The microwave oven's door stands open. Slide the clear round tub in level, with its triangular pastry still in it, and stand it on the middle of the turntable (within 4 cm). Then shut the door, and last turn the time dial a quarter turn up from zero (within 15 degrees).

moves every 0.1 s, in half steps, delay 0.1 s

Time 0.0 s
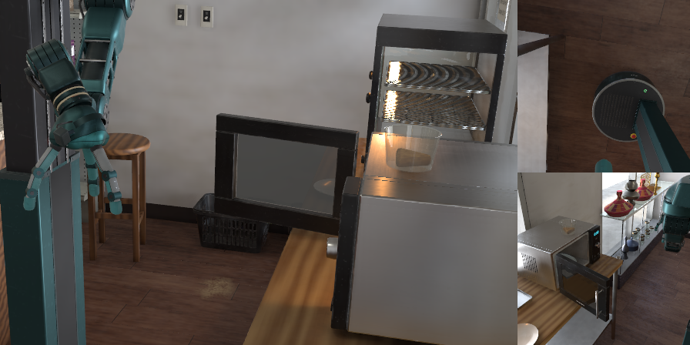C518 R428601526501599487416508554148t500416653i573542653m427542653e414581598

hold
R505498504498498499500
R516496510496494501500
R530490517491488501500
R543486523487482502500
R555484531483478500500
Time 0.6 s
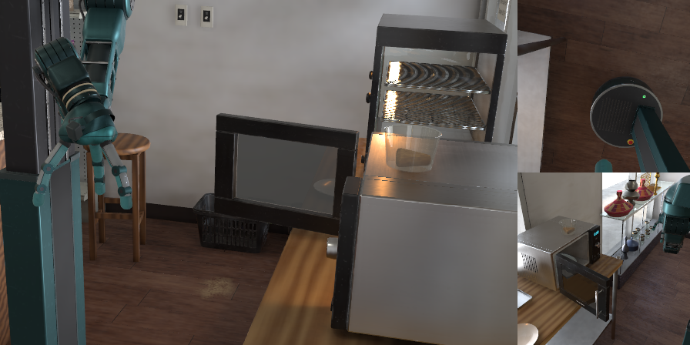C518 R433599528501598482413510548148t500416653i573542653m427542653e415583600

R565480537481474500500
R569480540480472502500
R570480541480470502500
R569480539478472501500
R569480539478472501500
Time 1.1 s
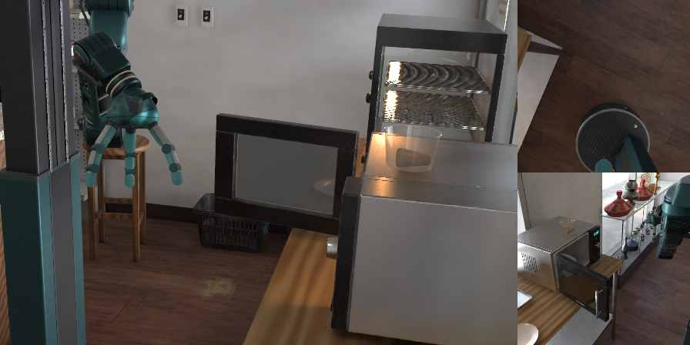C518 R451594538507593465404515522148t500416653i573542653m427542653e422589607

R571480539478470501500
R571478539480470502500
R569478539480472502500
R569478539479472499500
R569480539479470499500
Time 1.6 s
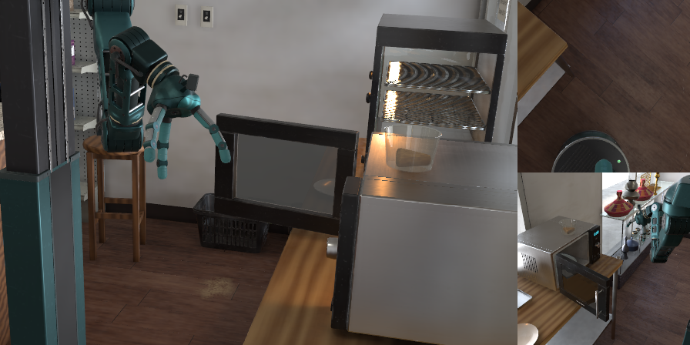C518 R471588548517585450401515492148t500416653i573542653m427542653e430593614

R569480539478470501500
R569480539478470501500
R569480539478472501500
R569480539478472501500
R569480539478470501500
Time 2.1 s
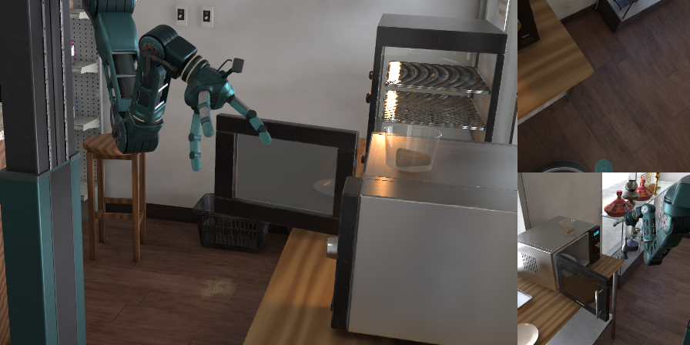C518 R490582558531573440408509463148t500416653i573542653m427542653e437595619

R569480539480470502500
R569478539478472501500
R570478537479472499500
R570480537479470499500
R567480538478470501500
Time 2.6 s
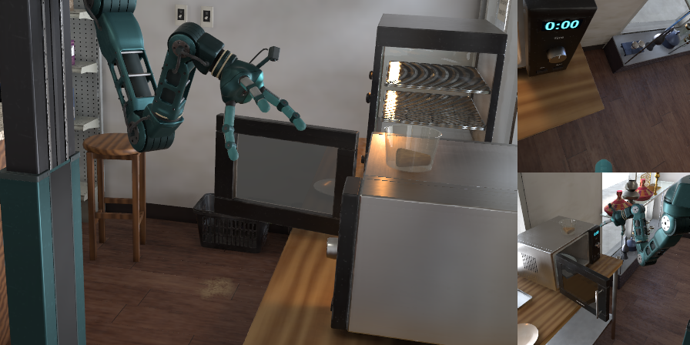C518 R510576568548561437421498439148t500416653i573542653m427542653e444594623

R567478538478470501500
R570478537478470501500
R570480537478470501500
R568480536478472501500
R567480538478472501500
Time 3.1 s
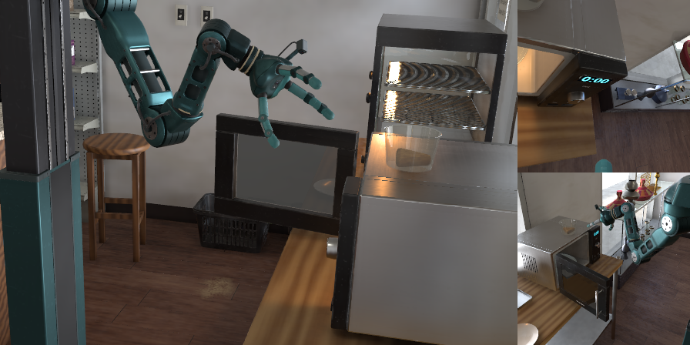C518 R529570578564549441441482421148t500416653i573542653m427542653e452592625

R570480537478470501500
R570478537480470502500
R568478536480472502500
R566480535478472501500
R560482533480472502500
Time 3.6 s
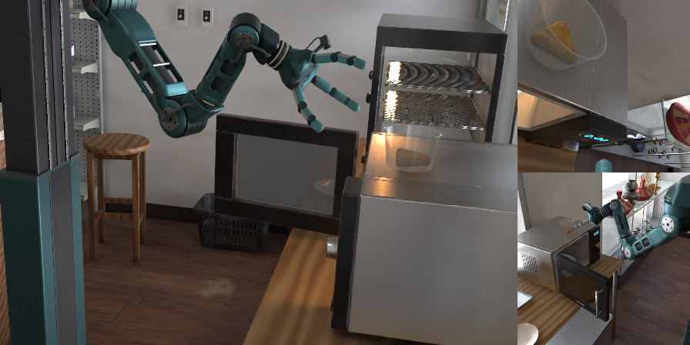C518 R549564589578539451464464414148t500416653i573542653m427542653e462586627

R554482529483476500500
R541486523487482500500
R527492514492488499500
R514496507496494501500
R506498502
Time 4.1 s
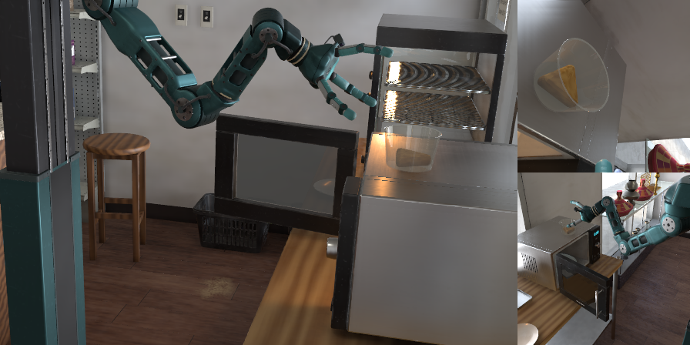C518 R561560595585534461479453414148t500416653i573542653m427542653e469580627

hold
hold
R506512494498500495500
R517526489497502490500
R530542481494504485500
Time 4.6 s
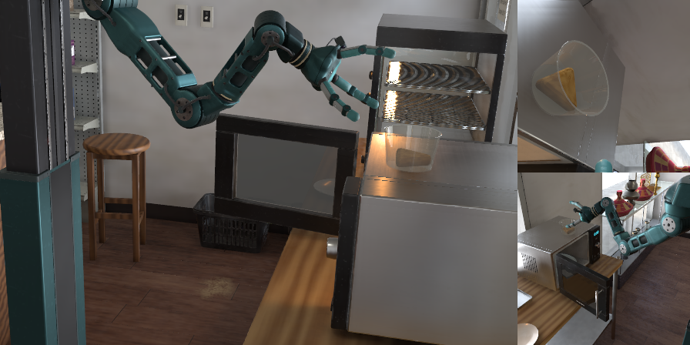C518 R562562594586532461479452415148t500416653i573542653m427542653e469580627

R541552474491506482500
R547554468491506484500
R553546468494504487500
R552530471496502492500
R547514474
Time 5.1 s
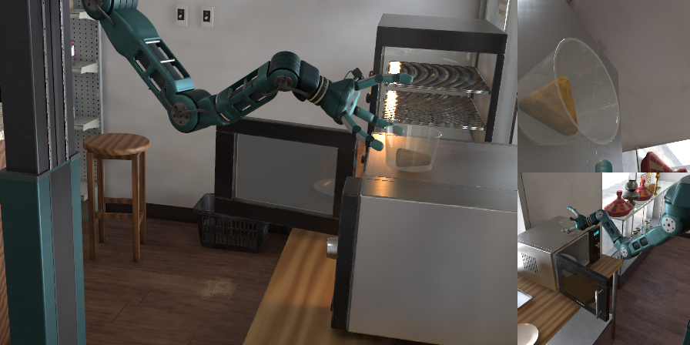C518 R574574586588518455469451419148t500416653i573542653m427542653e467583630

R539506479
R530504487
R515502494
hold
hold
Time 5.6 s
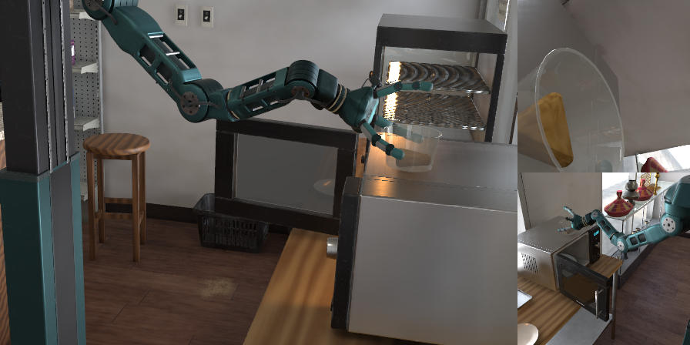C518 R582576582588517455468451419148t500416653i573542653m427542653e472577627

R500500500
hold
Rt500505500i495497500m505497500
Rt500511500i491495500m509495500
Rt500511500i490494500m510494500
Rt500509500i491495500m509495500
Rt500506500i491495500m509495500
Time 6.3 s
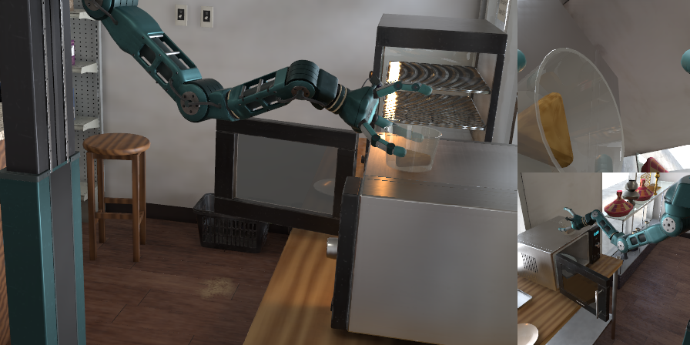C518 R582576582588517455468451419131t500426653i564537653m436537653e472576627

Rt500505500i491495500m509495500
Rt500499500i501500500m501500500
Rt500500501i497498501m504497501
Rt500505502i492495501m510494501
Rt500509502i487492501m514492501
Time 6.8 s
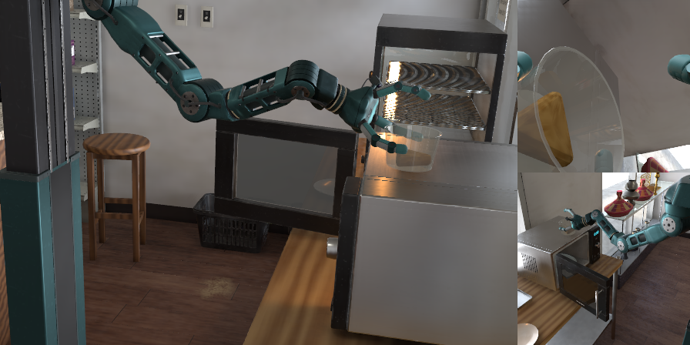C518 R582576582588518455468451419119t500429653i557533653m442534653e472576627

R497492501m511493501
R495480502t500516500i488493498m516490499
R484470505501502498500t500517499i491495498m517489499
R464464513t500517499i493496498m518488499
R444472523500504500500t500512500i499500500m515490499
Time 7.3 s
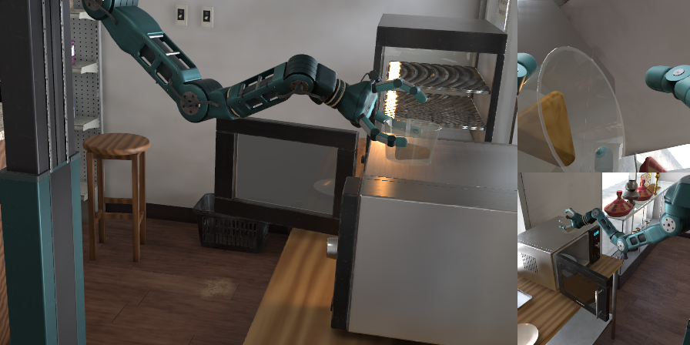C518 R581572583587517455468451419100t500433653i539522653m445532653e472577627

R425486533500506500500t500508500i504503500m512492499
R414498540500506500500t500505501i507504501m508493500
R411502543498506499500t500504500i508505500m505495500
R411504543498506499500t500503500i507504500m504496500
R414504542500506500500t500502500i505503500m503497500
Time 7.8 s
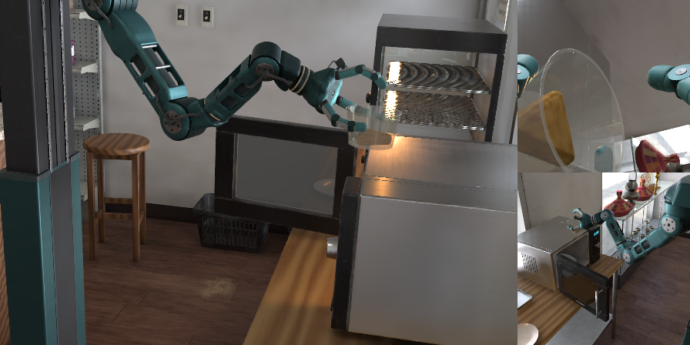C518 R560569592585517451464451421102t500434652i543525653m447531652e460590634

R424508542500506500500i504502500m503497500
R443514542500506500500i503502500m502498500
R468518538500506500500t500502500m502498500
R490520528i502501500
R500516517500502500500m503497501
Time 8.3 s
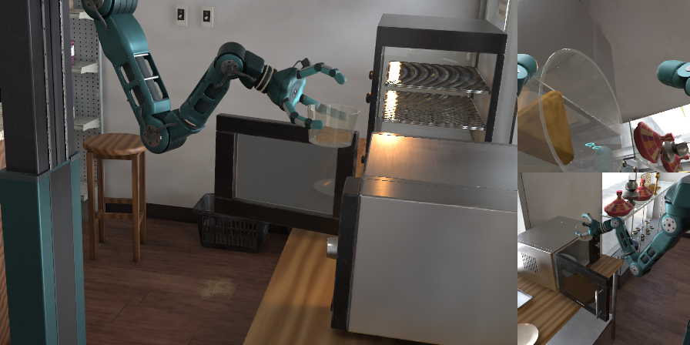C518 R543571603583517446460451423108t500433652i549528653m446531652e448600643

R502506507t500505501i498499500m505496501
Rt500507501i495497500m508494500
Rt500510501i492495500m511492500
Ri493496500m512492500
R500502500t500507501i498499500m508493500
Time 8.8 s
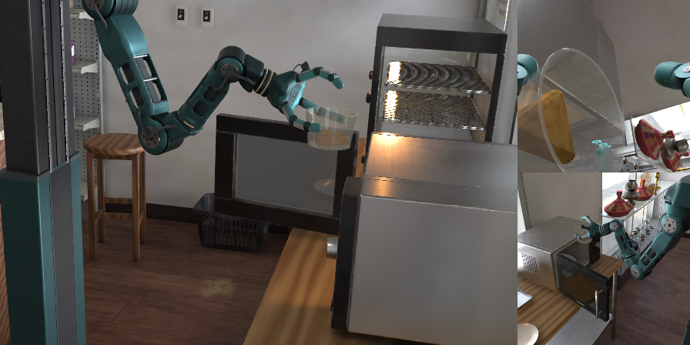C518 R543573605582517445459451423104t500434652i545526653m446531652e447602645

R500510500t500505500i502501500m506494500e500510500
R500520500t500503500i505503500m504495500e500522500
R500530500i505503500m503496500e502532501
R500538500t500502500i504503500m503497500e500538500
R500548500i503502500m502497500e497544503
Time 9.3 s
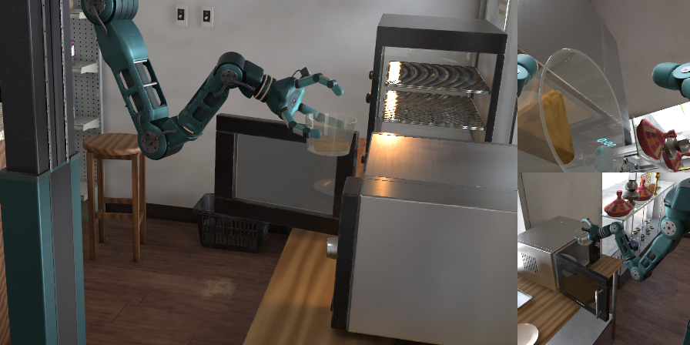C518 R543578605582517446459451423105t500433652i546527653m446531652e447606645

R500552500t500502501e494546504
R500548500t500502501i502501500m502498501e495544502
R500540500e500540500
R500538500t500505500i499500500m504497500e502540501
R500540500t500507500i496498500m507494500e502540501
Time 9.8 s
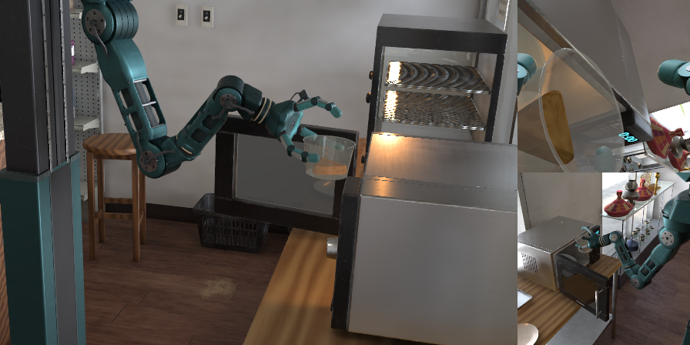C518 R543591605582517446459451423109t500433653i550529653m445532653e446617645

R500538500t500510501i491495500m512492500e502540501
R500538500t500511501i491495500m514491500e500540500
R500538500t500509501m513491500e502540501
R500540500t500507500i499499500m511492500e500542500
R500542500t500505500i503502500m507494500e500542500
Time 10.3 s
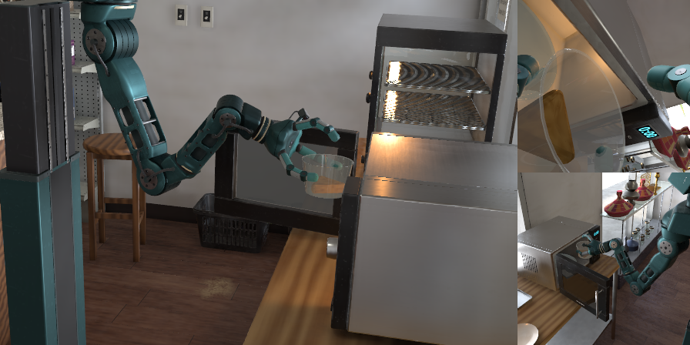C518 R543602605582517446459451423099t500434653i541524653m447531652e446629645

R500542500i505503500m505495500e500542500
R500542500t500504500i505503500m504495500e500542500
R500540500i504502500m504495500e500540500
R500538500t500503501m503495501e502540501
R500540500t500502501i503502500m503496500e500542500
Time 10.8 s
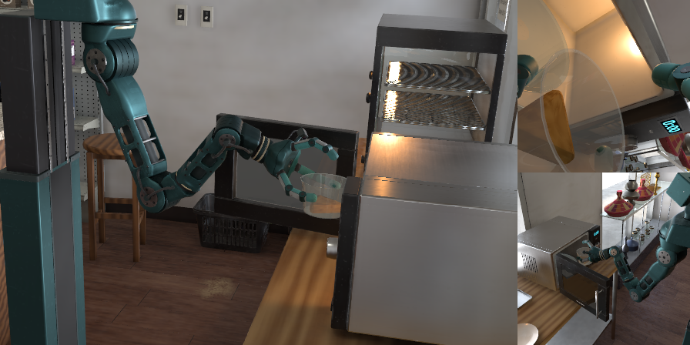C518 R543613605582517446459451423104t500434652i546526653m447531652e446640645

R500540500m502497500e500542500
R500538500t500502500m502497500e500540500
R500536500i502501500m502498500e502538501
R499532502m503497500e504538499
R499524502t500505501i499499500m504496501e508532496
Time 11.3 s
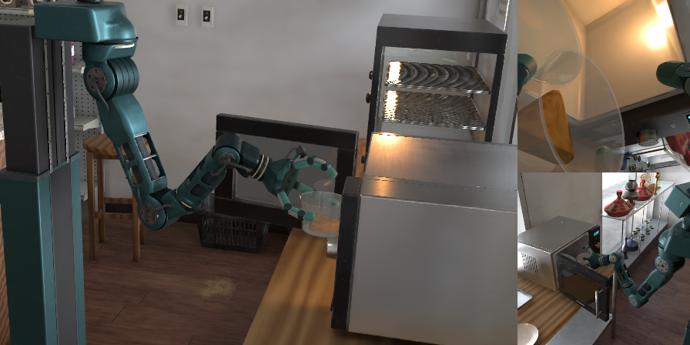C518 R543624605582517446459451423107t500433652i549528653m446531652e446651645

R500512500t500507501i496498500m507494501e505518498
Rt500509501i494496500m509493501
Ri494497500m510492500
Rt500507500i497498500m509493500
Rt500505500i501501500m506494500
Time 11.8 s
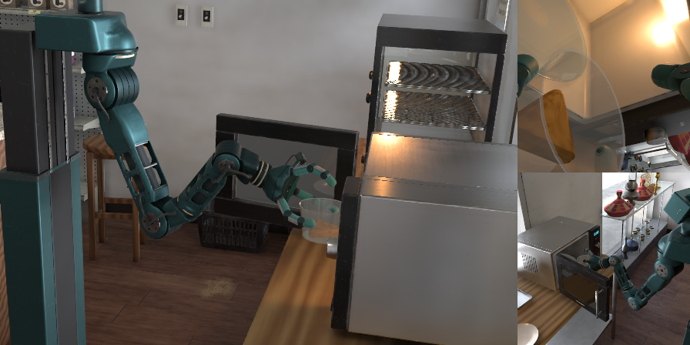C518 R543627605582517446459451423102t500434653i544525653m446531653e447655645

Rt500503500i504502500m504495500
R504504506t500502500i505503500m503496500
R511508512m503497500
R526512515t500502500i503502500m502498500
R547512512m502498500
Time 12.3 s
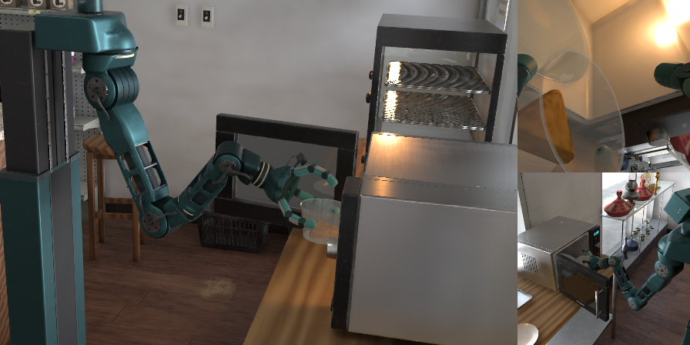C518 R544628606582517446459451423106t500433652i547527653m447531652e447655646

R567510502i502501500m502498500
R584508491m503497500
R592506485t500505501i498499500m506496500
R595504482t500508501i495497500m508494500
R595502482t500509501i493496500m510493501
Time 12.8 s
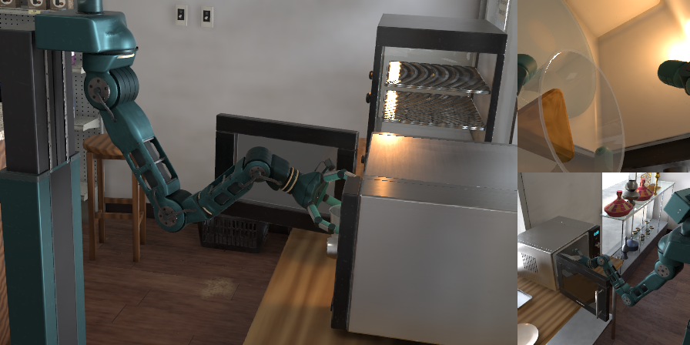C518 R563631606582517445459451423108t500433652i549528653m446531652e458649644

R593502481t500507501i495497500m509493501
R595502482t500505501i499500500m507494501
R596502480t500504500i503502500m505495500
R591502481t500503500i505503500m503496500
R582504484t500502500m502497500
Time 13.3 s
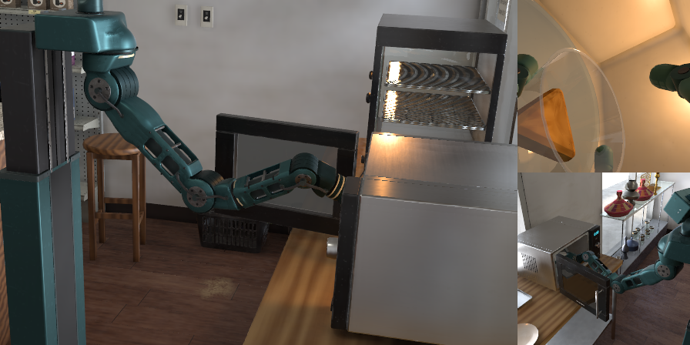C518 R589632600582517445459451423103t500434653i544526653m447531653e476633640

R563506488i503502500m502497500
R543512492i503501500m502498500
R523518493t500502500m502498500
R510520497t500503500i501500500m503497500
R501514498t500507501i496498500m507495501
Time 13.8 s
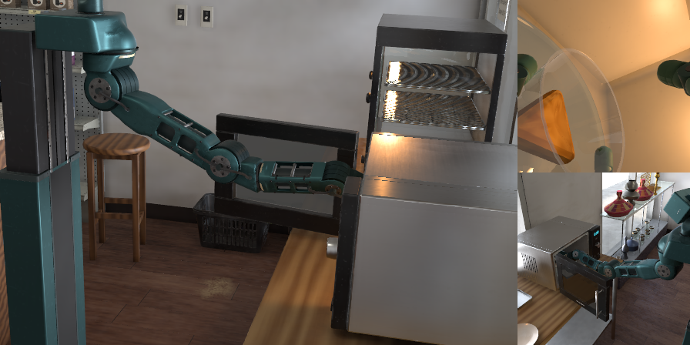C518 R605635597582517445459451423108t500433652i549528653m446531652e488614637

R498506499t500509501i493496500m510493500
Rt500509501i492496500m511492500
Rt500507501i496498500m509493500
Rt500505500i501501499m506494500
Rt500502500i502501500m503497500
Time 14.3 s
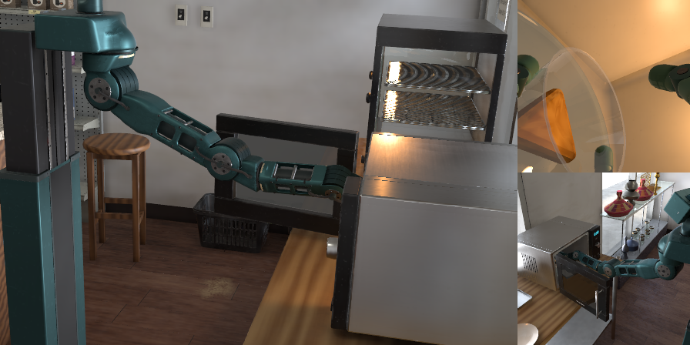C518 R605636597582517446459451423101t500434653i543525653m447531652e488613637

R499502502t500500499i501500500m499500500
Rt500499500i501500500
Rt500499500i501501500m498501500
Rt500498500i502501500m498501500
Rt500497500i503502500m497501500
Rt500493500i511507500m493504500
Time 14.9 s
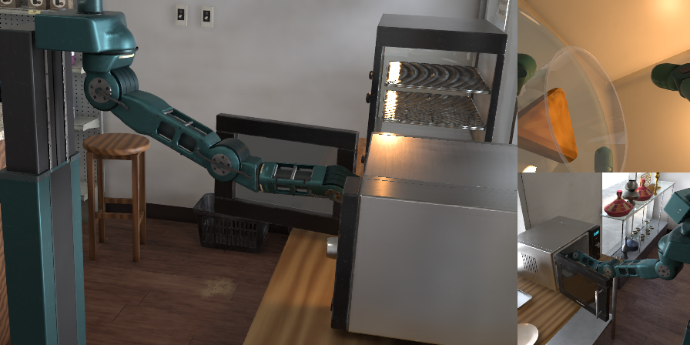C518 R605637597582517446459451423106t500432652i545526653m445532652e488614637

Rt500491500i519511500m489506500
Rt500485500i521512500m486508500
R497500501t500492501i518510499m489507500
R487498508t500495500
R473496516t500498500
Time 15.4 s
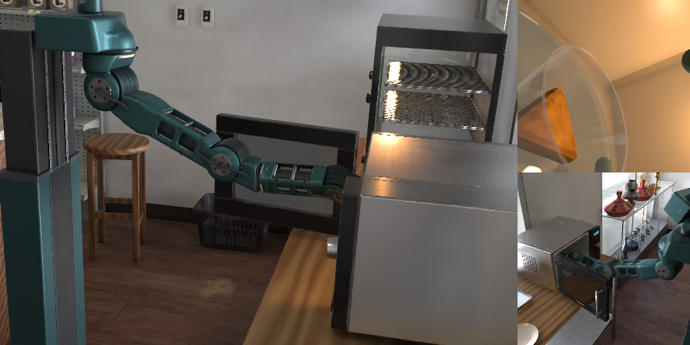C518 R605637597582517446459451423147t500416653i569540653m429541652e488614637

R454494524t500499500
R436492527
R416492522t500501500
R404492514
R397492509503500499500
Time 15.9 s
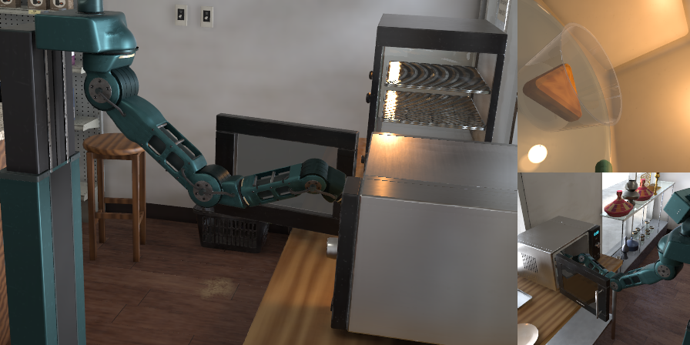C518 R590635603582517446460451423148t500416653i573542652m427542652e475634641

R396490507506498500500
R397490505510498501500
R398486507515496501500
R401480511518494502500
R404470516522492503500
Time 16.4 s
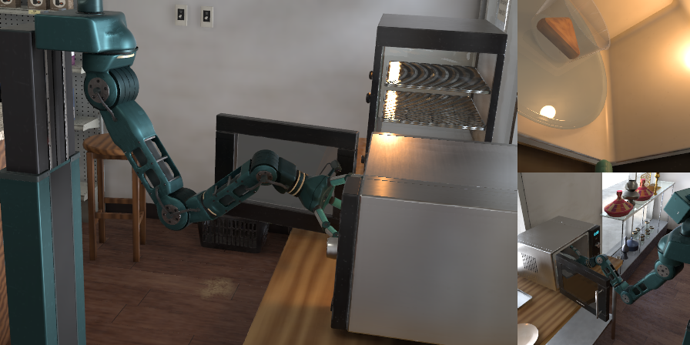C518 R562632606583522449462457418148t500416653i573542652m427542652e457650643

R415458526528490503500
R427448534532488505500
R442438539532488507500
R455434544533486507500
R463432546533484507500
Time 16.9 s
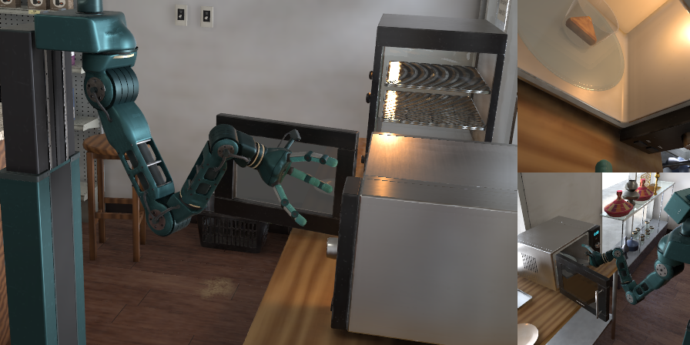C518 R540621614586536465471478407148t500416653i573542652m427542652e453650638

R467430546533484507500
R467428548533484507500
R466428550533484509500
R467428554533482509500
R467428559530482510500
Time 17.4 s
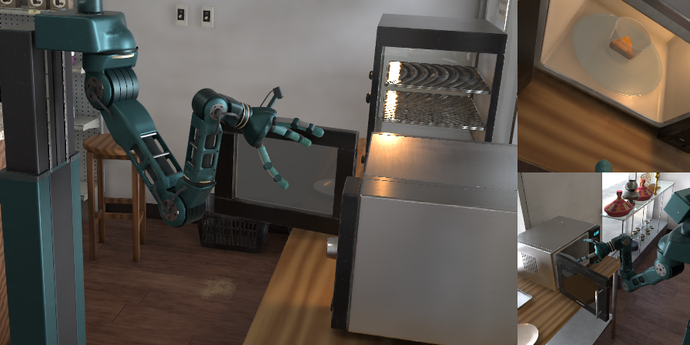C518 R530603628586549490485507401148t500416653i573542652m427542652e463639627

R465428564530482512500
R466430569529482514500
R467432571528480516500
R469436572528480516500
R470440574526482515500
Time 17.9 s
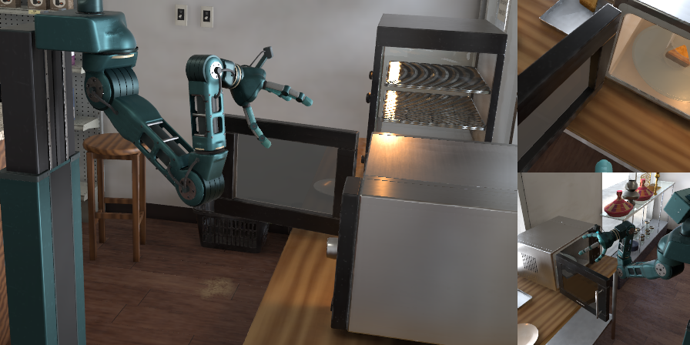C518 R520584647579558519499532405148t500416653i573542652m427542652e474622619

R475444580525484515500
R487454588521486513500
R502468594518488510500
R517482599513492506500
R528498598508494503500
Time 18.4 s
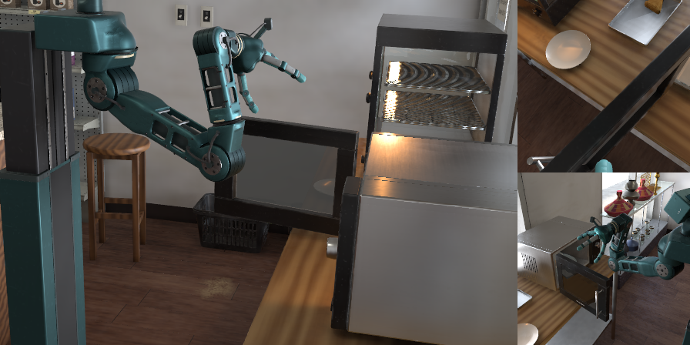C518 R515571670567562542506552415148t500416653i573542652m427542652e486610627

R531524589504496499500
R528544573504496499500
R515558543505496498500
R505562516505496498500
R500550500505498498500
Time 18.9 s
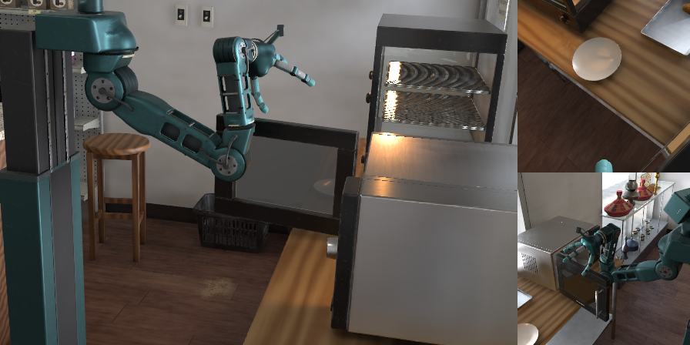C518 R522578692564560548509556418148t500416653i573542652m427542652e488620649

R497532497
R499516497
hold
hold
hold
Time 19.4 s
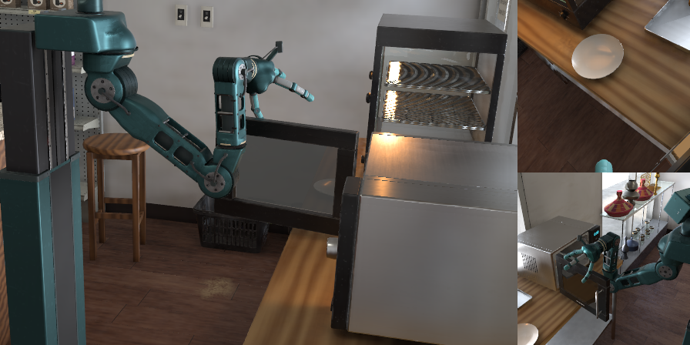C518 R522586692564558550510558419148t500416653i573542652m427542652e482629649

R493500485
R486500468503500499500
R480500449504500499500
R473500430504502499500
R471500412507508498500
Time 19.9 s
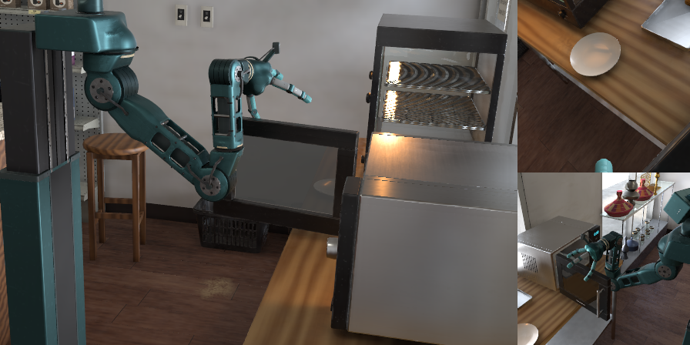C518 R519586686564557551510559420148t500416653i573542652m428542653e480630643

R472500402507512498500
R477500399507514498500
R484500399507518498500
R493500398506520500500
R499502398504520501500
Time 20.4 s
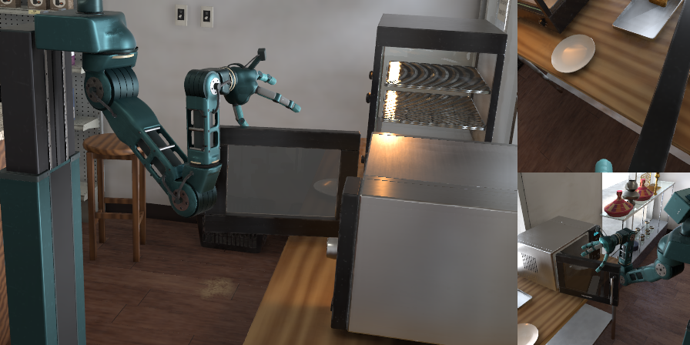C518 R512586659571553546502564424148t500416653i573542652m427542653e467633623

R507502399502520501500
R515500400502520501500
R524500400499522504500
R531500403496524505500
R538500407491522501500
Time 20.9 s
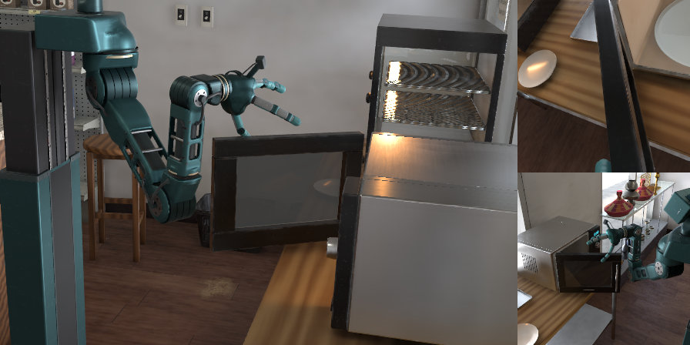C518 R515586631578553533487566426148t500416653i573542652m427542653e457632611

R547498413487520500500
R556498418481518500500
R561498428479516499500
R563498439479516499500
R564498450479514499500
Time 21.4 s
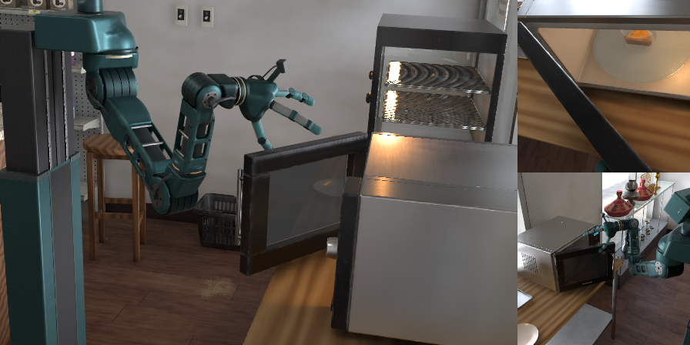C518 R529586607582556513473557422148t500416653i573542652m427542653e460624606

R565498459481514500500
R567498466481514500500
R564498473481512500500
R560500478483510500500
R554498485487508502500
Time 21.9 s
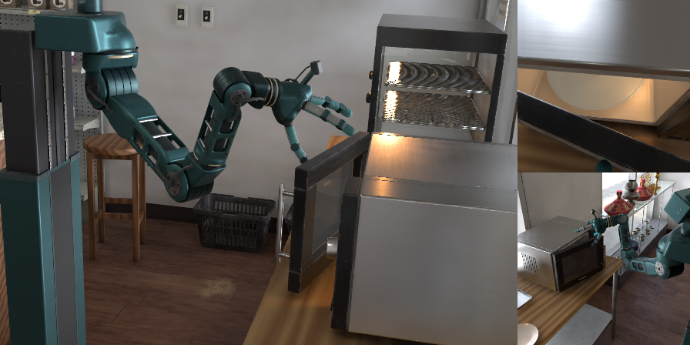C518 R546586595582557493463542417148t500416653i573542652m427542652e468617608

R548498489487508500500
R543498492487508500500
R540500495489506501500
R535500495492506499500
R529500495494504500500
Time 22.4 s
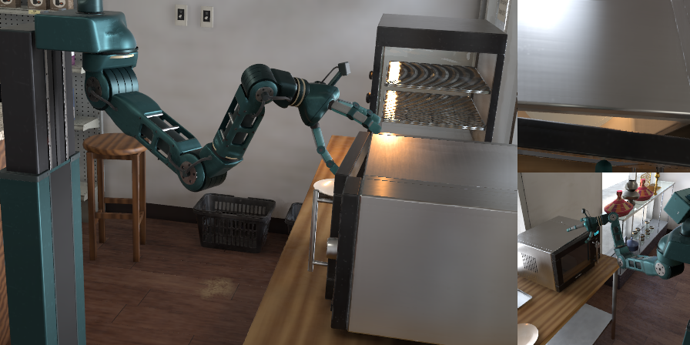C518 R559586591580556481457532415148t500416653i573542652m427542652e475612612

hold
R498500499
R484500503
R477500505500502500500
R484500503
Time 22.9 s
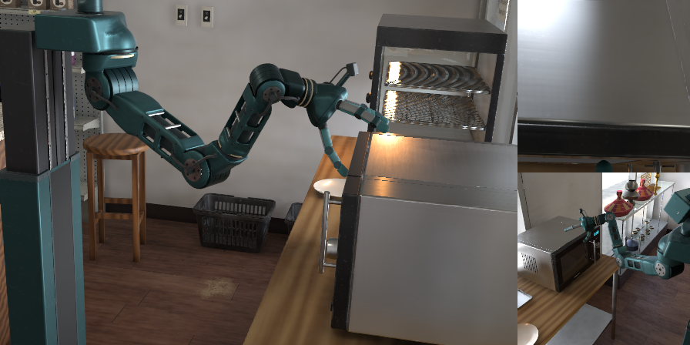C518 R562586591580556478456530415148t500416653i573542652m426542652e476611613

R495500502500500500500
R499500502
hold
R498500499t500503500i497498500m503498500
R491500497496498499500t500508500i492495500m508496500
R479500495490496499500t500512500i489494500m510494500
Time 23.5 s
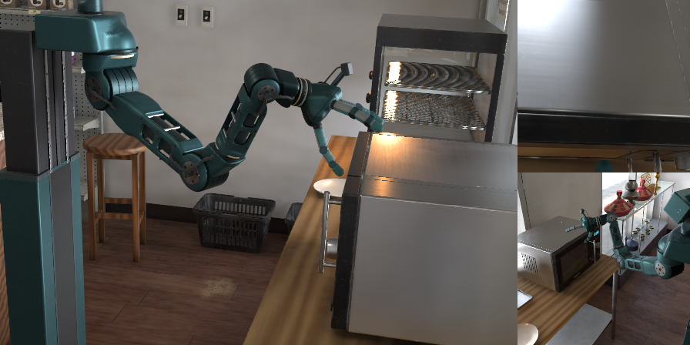C518 R559586591580556477455529416148t500417653i572542652m428542653e475613613

R463502491482494496500t500510500i490494500m510494500
R452506486477494494500t500508500i490494500m510494500
R444512479472492495500t500505500i490494500m510494500
R438520472470490494500t500505500i490494500m510494500
R440534467468488493500t500506500i490494500m510494500
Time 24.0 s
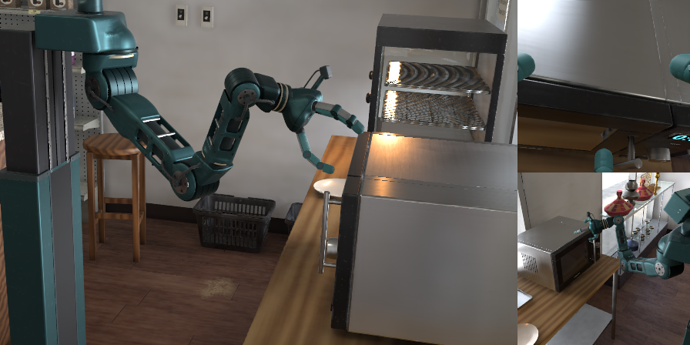C518 R549587588583548472461515409115t500432653i556532652m444533653e469619611

R445546462467488493500t500507500i489494500m510494500
R452556456467488491500t500508500i489494500m510494500
R457564452467488491500t500509500i490494500m510494500
R460568450467488491500t500509500i490494500m510494500
R461568448467488491500t500509500i496498500m509495500
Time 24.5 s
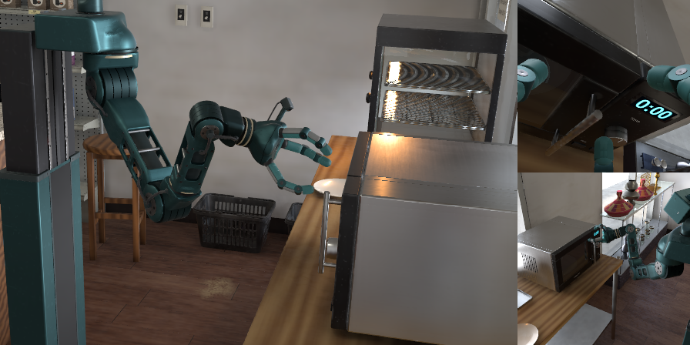C518 R534600577590532469471489405084t500443653i540523652m459524653e454632609

R463568449467488491500t500509500i496497500m505497500
R467568448467488491500t500512500i497498500m503498500
R473566449467488491500t500505500i499499500
R486562449468488489500t500503499i493496499m507496499
R506558451468488489500t500503500i499499500m501500500
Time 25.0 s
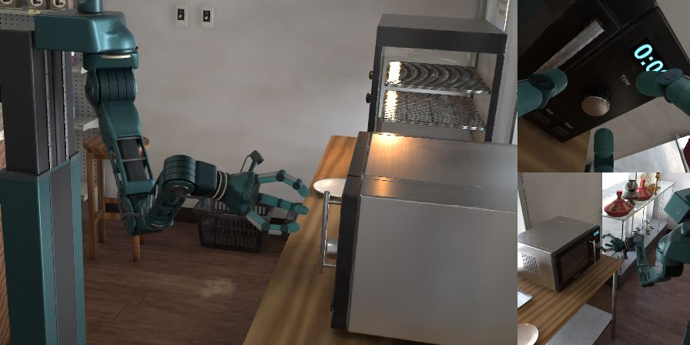C518 R525618563595514473480462410062t500458653i534519653m467519653e441640610

R526552454472490490500t500504499i497499499m503499499
R540538463477492494500t500508499i493496498m506497498
R546524476484496497500t500503500i501501500m498501500
R545510486492498499500i503502501
R539502492
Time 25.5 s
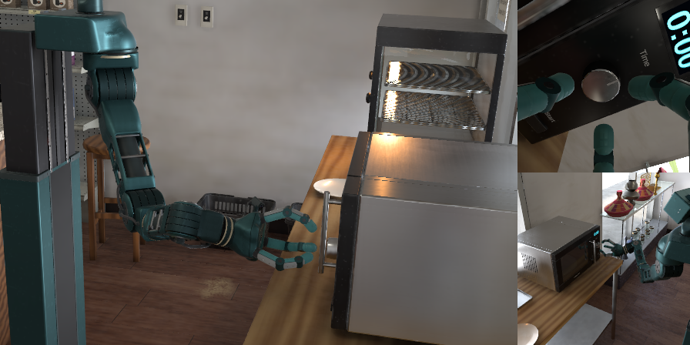C518 R532630552598500480484443419049t500464652i527516651m473516651e443636606

R532498494t500499500
R525500494500502500500
R516500497
hold
hold
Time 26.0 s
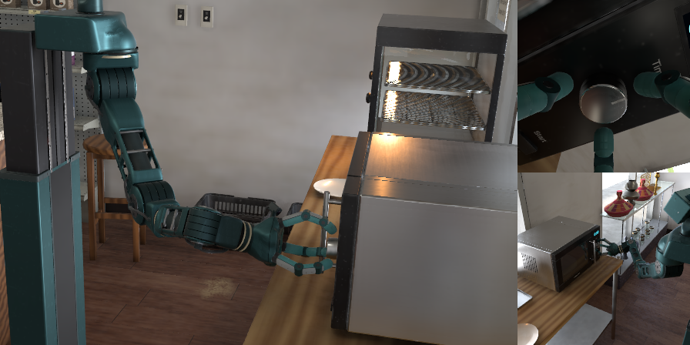C518 R540630550598500480484442420057t500463652i532518652m468518652e448631604

hold
R499500502t500505500i495497500m505497500
R499500504t500511500i490495500m509495500
Rt500512500i490494500m510494500
R501498503502500501500t500501500i498499500m502499500
R500498500511500498500t500506498i491495497m509495497
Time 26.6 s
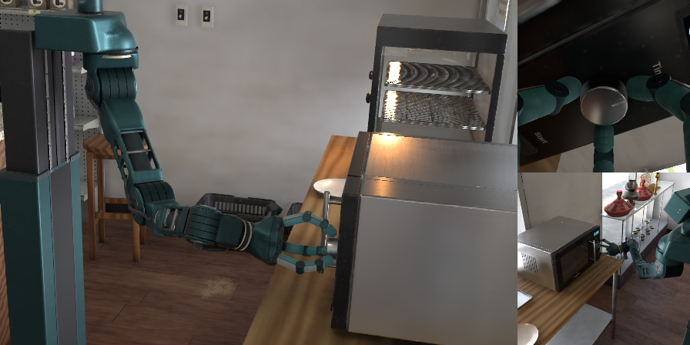C518 R540630550598500480484442420039t500472652i524514653m475514652e448631604

R500498500523500493500t500512495i484491493m516491493
R500500500539500492500t500515494i482489491m519489491
R500500500554500489500t500510496i487493494m514492494
R500500500566500487500
R500500500573500485500t500510496i486492493m515491493
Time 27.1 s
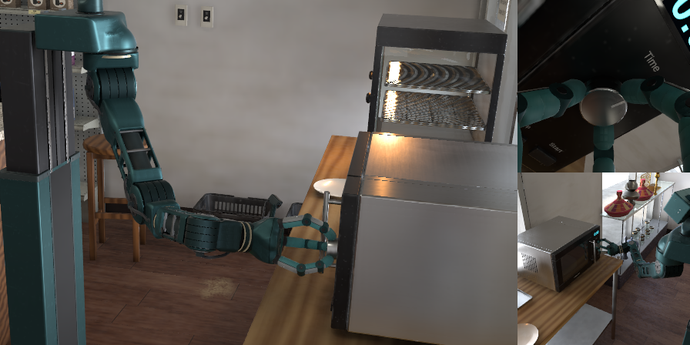C518 R540630550598500480481469407034t500475651i521512652m478513652e448630603

R500500500577500484500t500512495i484491492m517490491
R500500500580500483500t500514495i482490491m519489491
R500500500578500482500t500514494m520489490
R499500502575500484500
R499500502568500485500
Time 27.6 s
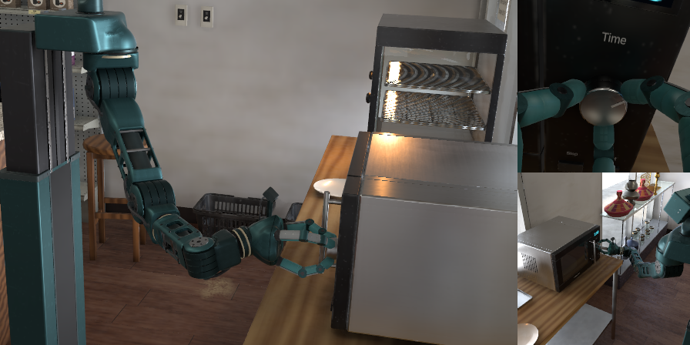C518 R540630550598500480482542411034t500475651i521512652m478513652e448630603

R499500502559500489500
R499500502546500490500
R499500502530500493500
R499500502514500496500
hold
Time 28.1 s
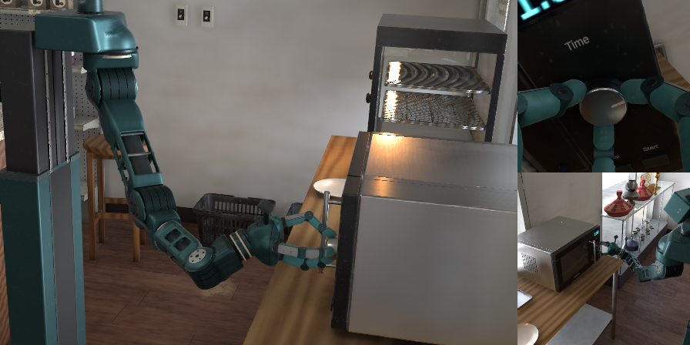C518 R540630550598500481488581442034t500475651i521512652m478513652e448635607

hold
Rt500511496i486492493m515492493
R497498501500500500500t500504499i495497498m505497498
Rt500499500i501500500m499500500
R495498502t500499500
R484500505t500498500i501501500m499501500
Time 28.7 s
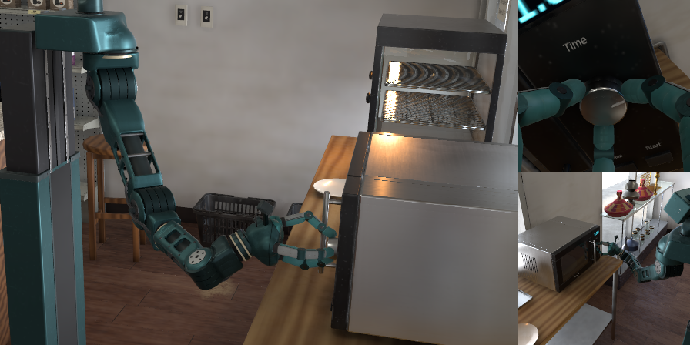C518 R540630550598500481489582444036t500474652i522513652m477513652e447635608

R468500506t500498500i501501500m498501500
R448500510t500494500i505503500m495503500
R434498513t500488500i511506500m490506500
R432500515t500484500i514508500m486508500
R434500513i512507500
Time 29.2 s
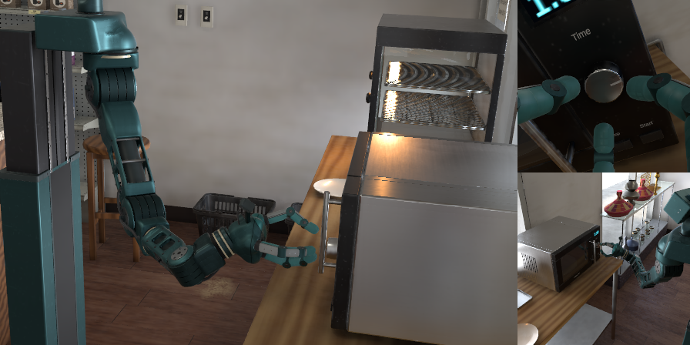C518 R529630553598500480488582444049t500467652i528516652m471517652e440643613

R450500510t500493500m493504500
R466500507
R484500505
hold
hold
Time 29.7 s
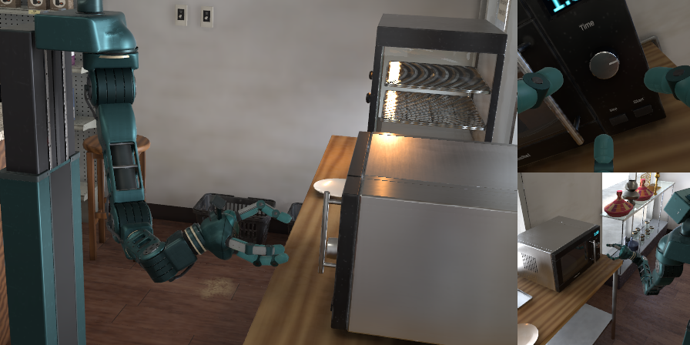C518 R517630555598500480489582444075t500454652i540523652m460523652e433648617

hold
hold
hold
hold
hold
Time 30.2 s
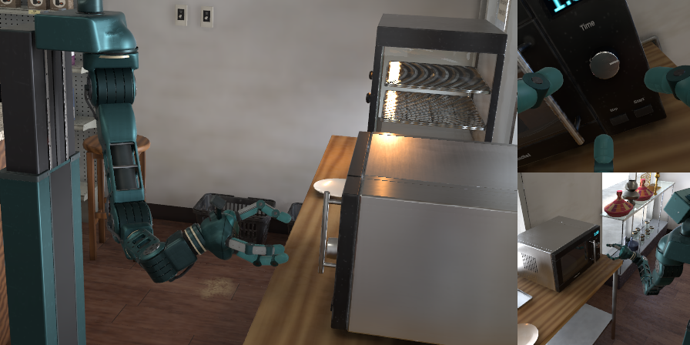C518 R517630555598500481489582444075t500454652i540523652m460523652e433648617

hold
hold
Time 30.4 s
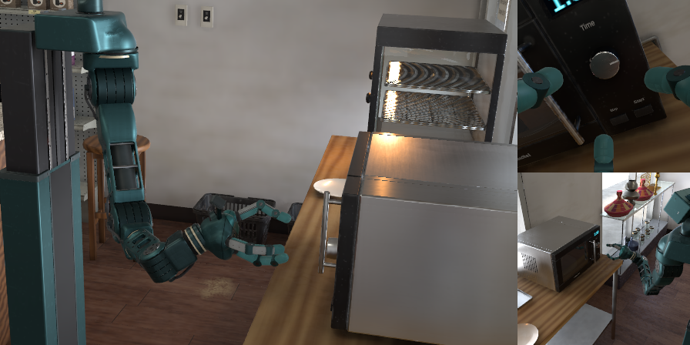C518 R518630555598500481489582444075t500454652i540523652m460523652e433648617

hold
hold
hold
hold
hold
R500500500
done
